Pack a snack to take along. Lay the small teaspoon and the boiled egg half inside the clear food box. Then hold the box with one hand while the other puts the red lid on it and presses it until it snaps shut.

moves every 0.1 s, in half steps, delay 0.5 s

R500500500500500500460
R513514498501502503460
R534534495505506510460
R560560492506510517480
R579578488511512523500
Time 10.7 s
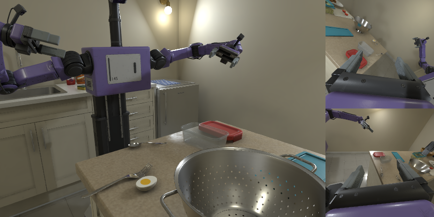C515 R417497436595527517527459413094e327532483 L564512500451521416417458538094e554503621

R592590487512514526500
R595596486512516526500
R597598486512516526500
R594598488511516528500
R594598488511516528500
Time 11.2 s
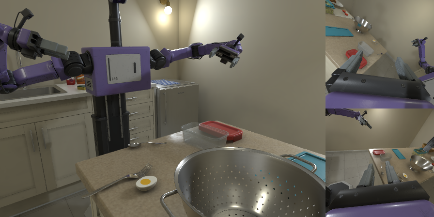C515 R425505435593533515527464410034e328530482 L564512500451521416417458538094e554503621

R596598488511516528500
R596598488511516528500
R596598488511516528500
R594598488511518528500
R594598488512518526500
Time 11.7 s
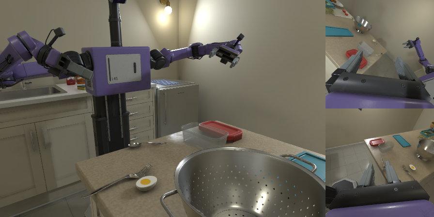C515 R444525432587549509523477405034e331521474 L564512500451521416417458538094e554503621

R594598488512518526500
R594598488512516526500
R587590489512514526500
R576576491509514522500
R558556493506510517500
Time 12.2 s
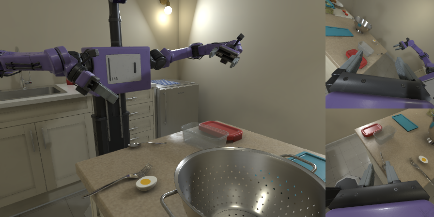C515 R462543430577563505517488402034e341509463 L564512500451521416417458538094e554503621

R536536496
R518518496501504504500
R507508498
hold
hold
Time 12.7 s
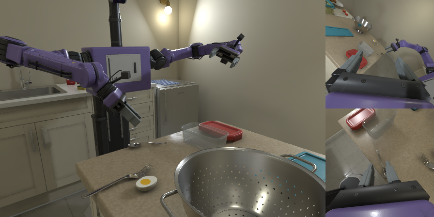C515 R479561428565576504508499400034e364499451 L565513499451521416417458538094e554503621

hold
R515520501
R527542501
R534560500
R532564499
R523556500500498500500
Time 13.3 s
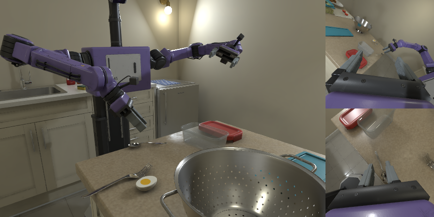C515 R483564427563578503505500400034e371498449 L564512500451521416417458538094e554503621

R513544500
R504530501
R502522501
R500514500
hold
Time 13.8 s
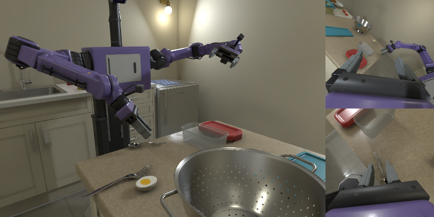C515 R487572427563578503506500400034e377500447 L564513500451521416417458538094e554503621

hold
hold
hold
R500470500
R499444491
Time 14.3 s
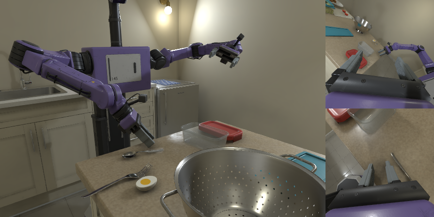C515 R489579427563578504506500400034e380503446 L564512500451521416417458538094e554503621

R494440457500492500500
R490458424500484500500
R486494410502482501500
R488522417503484499500
R492538446501490498500
R497538473
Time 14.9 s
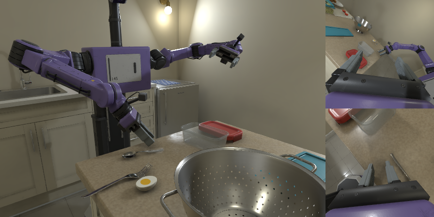C515 R489574426563578504507500400034e379502447 L564513499451521416417458538094e554503621

R498532493498498499500
R498526499
R498518499
hold
R500504500
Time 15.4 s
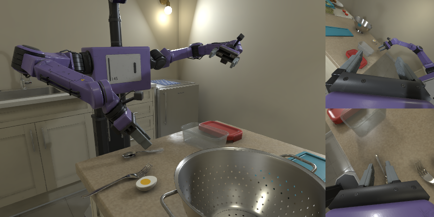C515 R487575411562578511517501401034e383509445 L564513499451521416417458538094e554503621

hold
hold
hold
R500500500500500500466
hold
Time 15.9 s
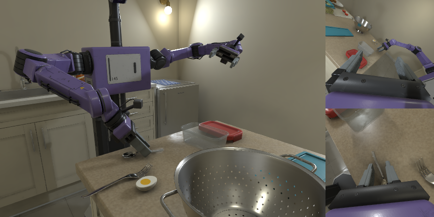C515 R487579411562578511517500402034e383510445 L564513499451521416417458538094e554503621

hold
hold
hold
hold
R500470500
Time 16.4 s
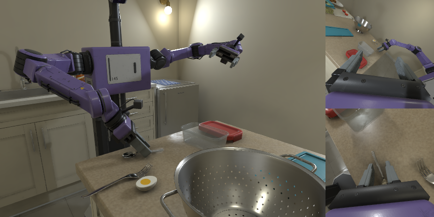C515 R487579411562578511517500401013e383510445 L564512500451521416417458538094e554503621

R500434500501504503500
R503394497501516503500
R509376499501530504500
R534388506502542507500
R565416513501548509500
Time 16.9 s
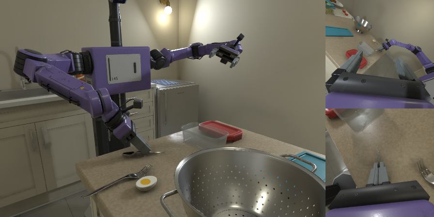C515 R487579411562578511517500401005e383510445 L564512500451521416417458538094e554503621

R598454523501548509500
R621482529502548507500
R634498534500546506500
R638502536500546506500e653462541
R637504538500546506500
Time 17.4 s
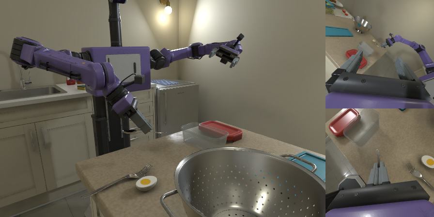C515 R491558412560580499497501400005e384497447 L564512500451521416417459538094e554503621

R636504537500546506500
R622504534501542504500
R602504529499534504500
R571504522499524502500
R542502513
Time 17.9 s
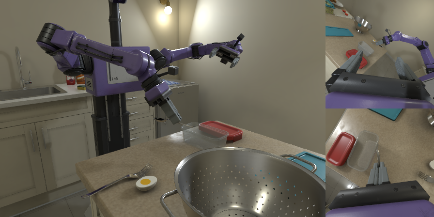C515 R517556418552583482465501406005e411488453 L564512499451521416417458538094e554503621

R519502507500506500500
hold
hold
hold
hold
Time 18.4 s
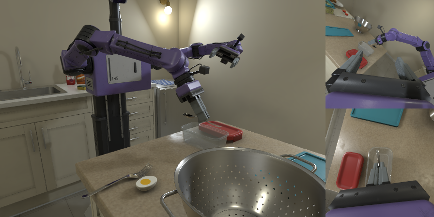C515 R536557423544585471445500416005e433492464 L565513500451521416417458538094e554503621

R502530501500500500508
R503562499
R504588499
R504590499
R504578501
R502558501
R500540500
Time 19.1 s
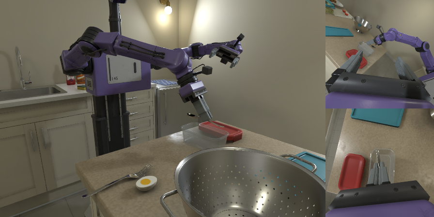C515 R537559424544585471444500417005e435494464 L564512500451521416417458538094e554503621

R497530501
R497520501
hold
R500504500500502500508
hold
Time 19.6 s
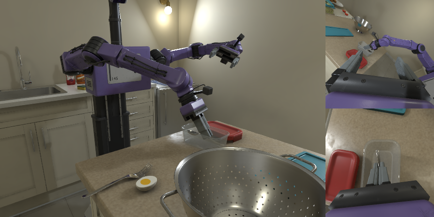C515 R538575424544585471444500417005e438502464 L565513500451521416417458538094e554503621

hold
hold
hold
hold
R500500500500500500510
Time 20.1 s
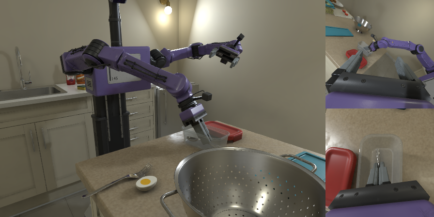C515 R538578424544585470444500417006e438504464 L564512500451521416417458538094e554503621

hold
hold
hold
hold
hold
R498470499
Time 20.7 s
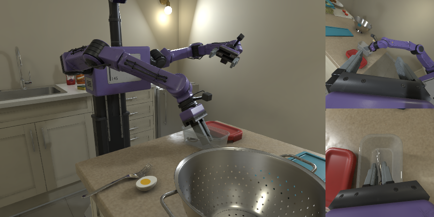C515 R538578424544585470444500417016e438504464 L564512500451521416417458538094e554503621

R498438499
R497402497
R489388494e480438503
R463406472497504497500
R434438448496508494500
R410472426495512492500
R398490418493512491500
R392500416493514491500
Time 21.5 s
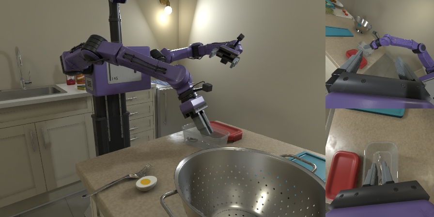C515 R537566423544585470444500417016e436497464 L564513500451521416417458538094e554503621

R392502418493514491500
R394504418493514491500e423476478
R394502417491514490500
R394504417491514490500
R392504416493514491500
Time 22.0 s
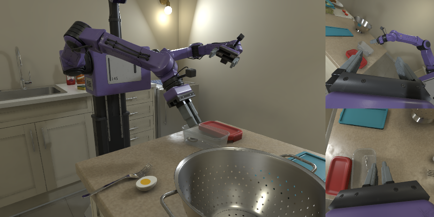C515 R521558410546581463438499422016e421487458 L564512499451521416417458538094e554503621

R392504416493514491500
R394502417492512493500
R405502427492512493500
R422502440494510493500
R445502459
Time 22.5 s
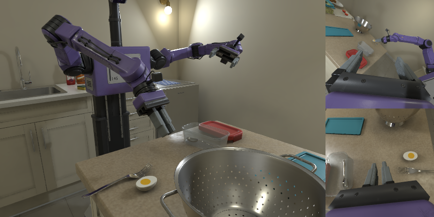C515 R502558395547575454431500428016e408483454 L564512500451521416417458538094e554503621

R467500473497504497500
hold
hold
hold
hold
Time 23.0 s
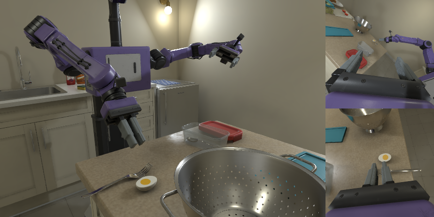C515 R481559379547570447425500434016e393484451 L564512500451521416417458538094e554503621

hold
R514516484500500500540
R531532469500500500540
R548552450500500500540
R556562440
R550564444
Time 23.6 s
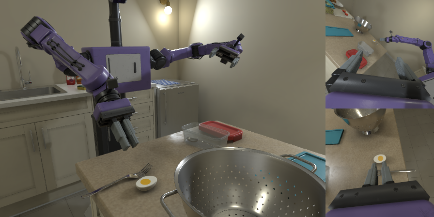C515 R479559377547569446425500434016e392485451 L564512500451521416417458538094e554503621

R539560457
R522550474
R511542487
R504532495
R501526498
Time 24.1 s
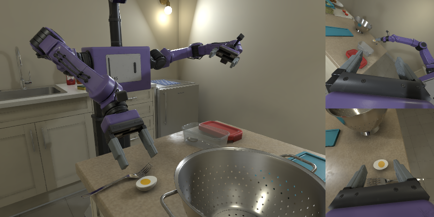C515 R488568368547570446425500434077e403497448 L565513499451521416417458538094e554503621

hold
hold
R500502500
hold
hold
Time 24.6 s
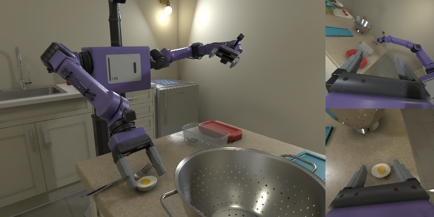C515 R491577365547569446425500434077e408506447 L564512500451521416417458538094e554503621

R500500500500500500477
hold
hold
hold
hold
hold
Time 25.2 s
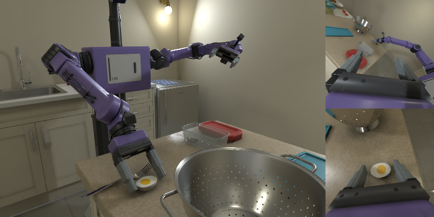C515 R491578365547569446425500434068e408507447 L564512500451521416417458538094e554503621

R505476508499494502500 L501514485504498495500
R512452515499486504500 L503528469506498489500
R525432530496472505500 L505546453510496484500
R534430542495462509500 L507554441513494483500
R542430554494454511500 L509560435513494481500
R545432557494450511500 L510562433516494480500
R548438562494450511500 L510562433515494478500
R549446565494448511500 L510562433515494478500
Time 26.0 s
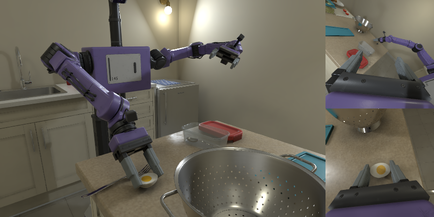C515 R492575366548569447426499432055e407505447 L565514498451524416416460537094e554502619

R550462572494448511500 L510562433515492478500
R553476577494448511500 L510562433514492480500
R555490582494450511500 L510562433514492480500
R556496585494450511500 L511562434515492478500
R556500585494450511500 L511562436515492478500
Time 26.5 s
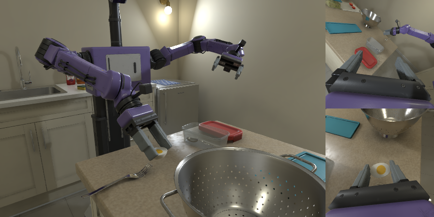C515 R501560377558571462453491412055e403501447 L567527484459539418410469530094e556492604

R556502586494450511500 L509562435516494478500
R554504586494450511500 L509562435514494480500e487496414
R554504586494450511500 L511562434515494478500e483502413
R554504586494450511500 L511562434515492478500e481506412
R554502586494450511500 L511558436514492480500e475506410
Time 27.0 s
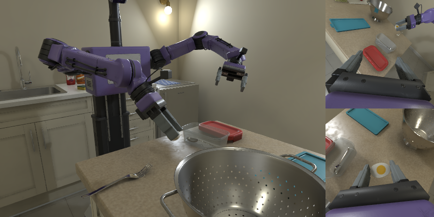C515 R510556391563575478484485402055e406502447 L568539471468551420405478524094e556488591

R554502586495450509500 L508552443513492481500e475506418
R552502585495450509500 L506542453510494484500
R546502577495456509500 L506528466507496488500
R539502563495464507500 L505516481
R527500544496474505500 L503508491
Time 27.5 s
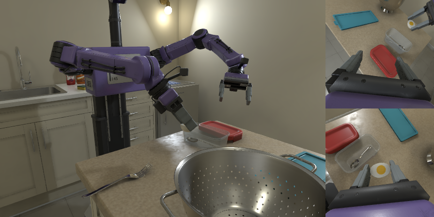C515 R523557410561579499524480405055e417504450 L570553457481564426402492518094e553488569

R516500527
R506500513499492502500
hold
hold
hold
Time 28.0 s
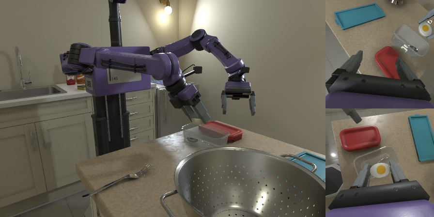C515 R532557425554583514553479418055e429506456 L572560449489570429401499515094e549489560

hold
R501524496
R503546491500498500500
R505566487
R507568488
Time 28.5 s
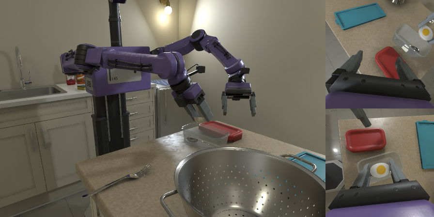C515 R534557428552584516558479421055e431507457 L572560448489570429401500515094e549489559

R506560489
R507548492
R505534493
R504526495
R501516496
hold
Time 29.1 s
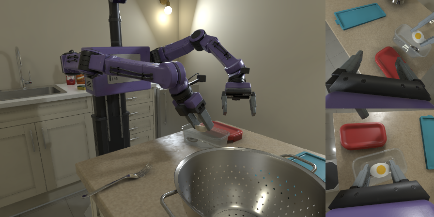C515 R535567426552584517558480421055e435514460 L572560448489570429401500515094e549489559

hold
hold
hold
R500500500500500500506
hold
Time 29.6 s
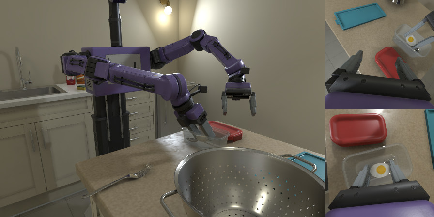C515 R536574425552584517558480421055e438518462 L572560448489570429401500515094e549489559

hold
hold
hold
hold
R496468505 L500500500500500500460
R491436512 L500500500500500500460
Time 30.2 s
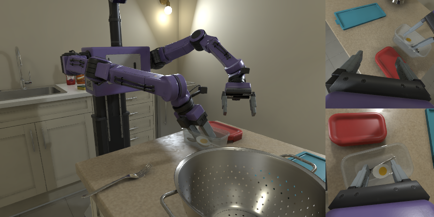C515 R536574425552584517558480421061e438518463 L572560448489570429401500515094e549489559

R485414518500506500500 L499498502500500500460
R478414526501512498500e430424457 L497498501500500500476
R477436528504526495500e427426461
R478460524507536494500e429442468
R481482523509544493500e436450477
R482492521509548493500e444456484
R480496525511550493500
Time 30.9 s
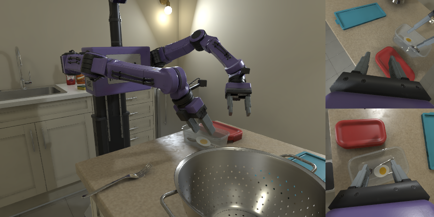C515 R534565427552584516557479420061e431509457 L572560449489570429401500515036e549489560

R478496524511550493500
R476498525511550493500
R477498523508548495500
R477498523508548495500
R477498523508550495500
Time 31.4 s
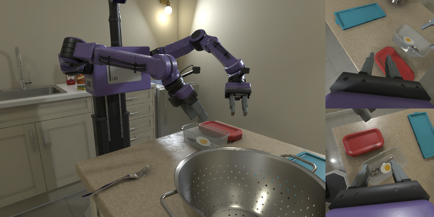C515 R530558431558581504533481407061e418498452 L572560448489570430401500515034e549489560

R477500523509550493500
R477500523509550493500
R475500523509550493500
R475500521508550495500
R476502519508550495500
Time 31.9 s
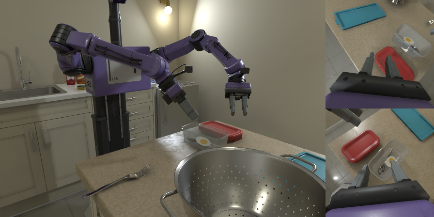C515 R526557436561579490502486401061e414489454 L572560449489570429401500515034e549489559

R478504520508550495500
R479508518508550495500e530466547
R479512516507550492500e531474543
R479522516497540484500e533478544
R479534518485528477500
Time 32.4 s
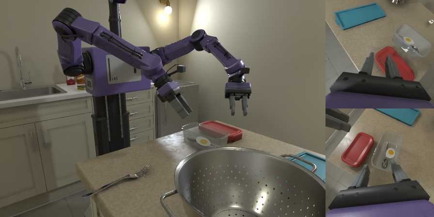C515 R521557441557577472464493407061e417474464 L572560449489570429401500515034e549489559

R482548515475518470500
R487558512470512466500
R494556511472508466500
R498548510477506470500
R501532509484504479500
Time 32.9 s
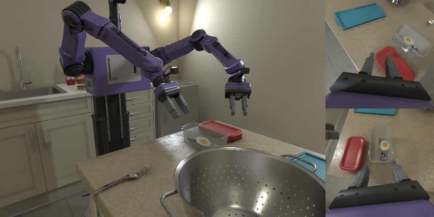C515 R517560444551574456436499423061e423468473 L572560449489570429401500515034e549489559

R500520506490502486500
R499508504
R499504502497500497500
hold
R500500500
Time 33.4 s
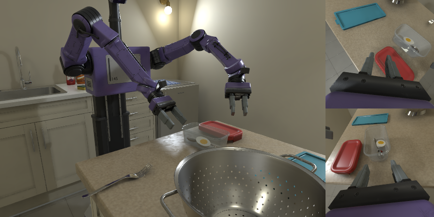C515 R514571446560553440429499429061e431476472 L572560448489570430401500515034e549489560

hold
hold
R507504494500500500533 L498526482
R513510488 L496550464
R523518479 L494570457
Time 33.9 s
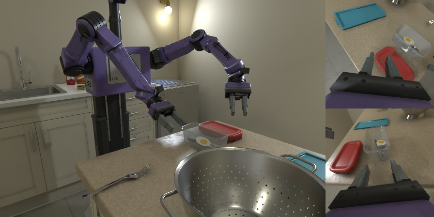C515 R514572447562548438429500430061e432478472 L572560449489570429401500515034e549489560

R527522472e518524498 L495570460500498500500
R531520469500502500500e520528497 L496554475
R533516469e518528496 L498534489
R534512470e515528495 L499516497
R533510467 L500508500
R531508469
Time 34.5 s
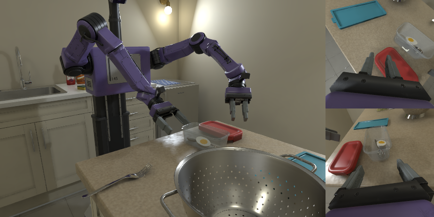C515 R516574444561548438429500430094e434480471 L571568444489570430401500515034e548497553

R525506473
R515504482
hold
hold
hold
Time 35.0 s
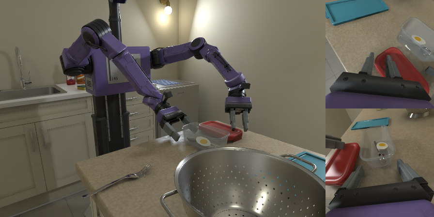C515 R523577438561548437428500430094e437486470 L571573441490570429401500514034e548500551

R503500499500500500478 L500504500501500498466
hold
hold
R500500500
hold
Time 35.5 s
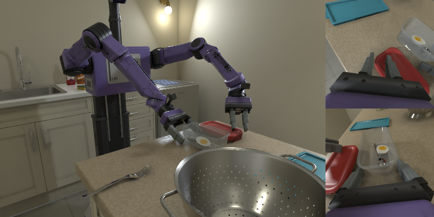C515 R526578435561548437428500430094e437488469 L571573441490570429401500514034e548500551

hold
L499474497
L496444494502498501500
L487408483500494500500
L475394470500490500500
L458406446500488500500
L445430424500488500500
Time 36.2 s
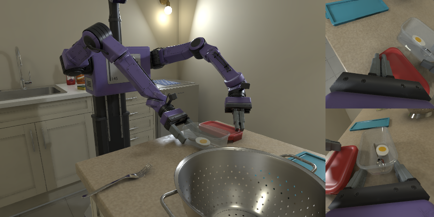C515 R526578435561548437428500430077e438488470 L571573441490570429401500514007e548500551

L432460407500488500500
L428482401500488500500
L434502412498490499500
L447514429498492499500
L467520456
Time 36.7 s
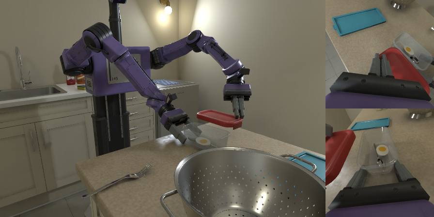C515 R526578435561548437428500430077e438488469 L568558437493570429400500510007e543490549

L484518479
L494512493
hold
hold
hold
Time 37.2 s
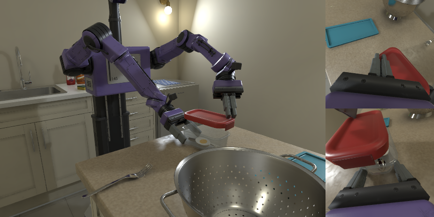C515 R526578435561548437428500430077e437488470 L554554418499570429400500502007e528493533

hold
L502514501498500506500
L504528501498500510500
L504532501
L502524501
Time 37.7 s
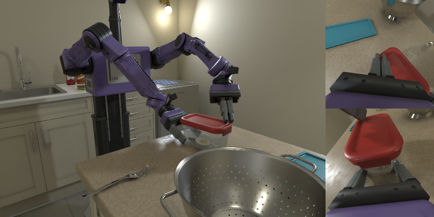C515 R526578435561548437428500430077e437488470 L552556416499570428400500501007e527495532

L497514501
L493506502
L493506502501500496500
L494508500503500492500
L496510501503500492500
L498512499503500492500
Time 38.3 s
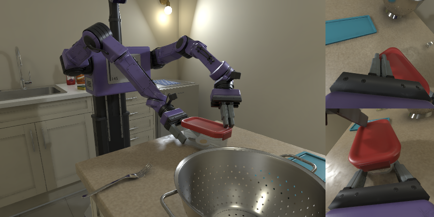C515 R526578435561548437428500430077e437488470 L553561416496569428400496501007e529498532

L498512499
hold
hold
hold
L500502500500500500517
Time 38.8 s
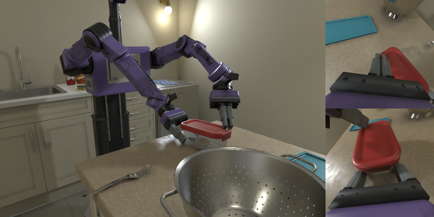C515 R526578435561549437428500431077e438488470 L552561417499569428400499501007e528497532

hold
L500502500
hold
hold
hold
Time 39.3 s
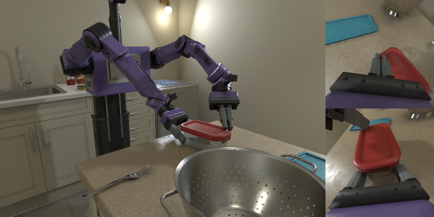C515 R526578435561548437428500430077e437488470 L552563417500570428400501501010e527497531

L496486501500502500500
L485474505500506500500
L456474516502518501500e515468523
L428484529502530501500
L409504535502536501500
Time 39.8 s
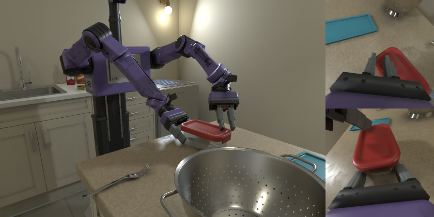C515 R526578435561549437428500430077e437488469 L552563417500570428400501501024e527497531

L413516534499536502500
L436524523499526502500
L465524513
L485522505
L497518501
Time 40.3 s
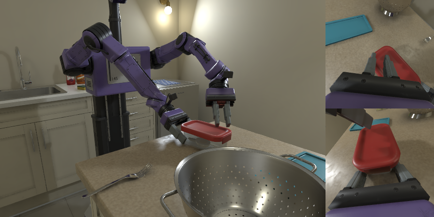C515 R526578435561548437428500430077e437488469 L545560419492570429401501511024e530492535

L499518502
hold
hold
R500500500500500500517 L500490500
L501464503
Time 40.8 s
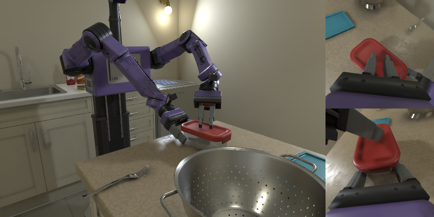C515 R526578435561548437428500430077e438488469 L535563423482570430403500525024e533492538

L509430510
R497498503 L520406522
R482496519 L534404542
R463492538 L548412556
R442488553502500501500 L558420564
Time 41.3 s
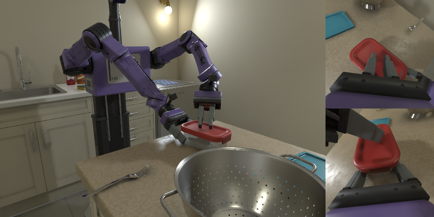C515 R526578435561548437428500430094e437488469 L535563423482570431403500525024e533491538

R429480559505500504500e472444513 L559424564
R419466553509500510500 L553434560
R415454541514500514500 L543444550
R421450529515500516500 L530462534
R435456521514500514500 L518478520
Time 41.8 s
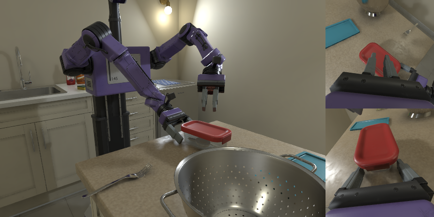C515 R523577438561548437428500430094e436485470 L541546430482570431403500525024e535479547

R455468513511502510500 L507490509
R474480507
R488490504
R495496502501500503500 L502500501
hold
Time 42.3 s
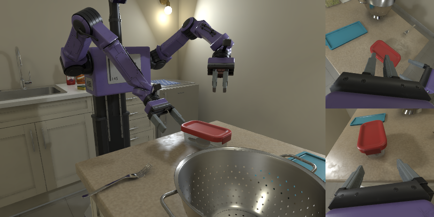C515 R507570448557557441428500430094e424470471 L550534440482570431403500525024e538474557

hold
hold
hold
hold
hold
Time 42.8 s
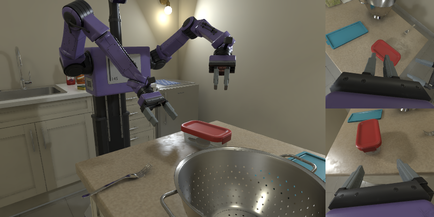C515 R502566449555561443428500431094e420467472 L551533441482570431403500525024e538474557

hold
hold
hold
hold
hold
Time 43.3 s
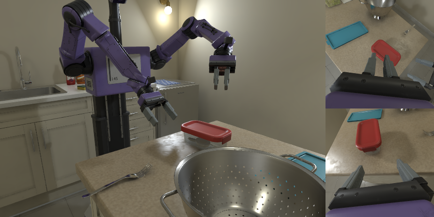C515 R502566449555562443428500431094e420467472 L551533441482570431403500525024e538474557

hold
hold
hold
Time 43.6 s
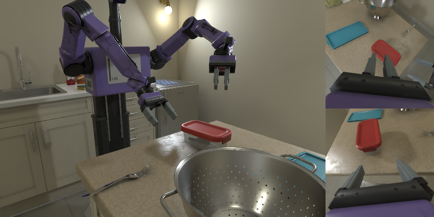C515 R502566449555562443428500431094e420467472 L551533441482570431403500525024e538474557

hold
hold
hold
hold
R500500500
done
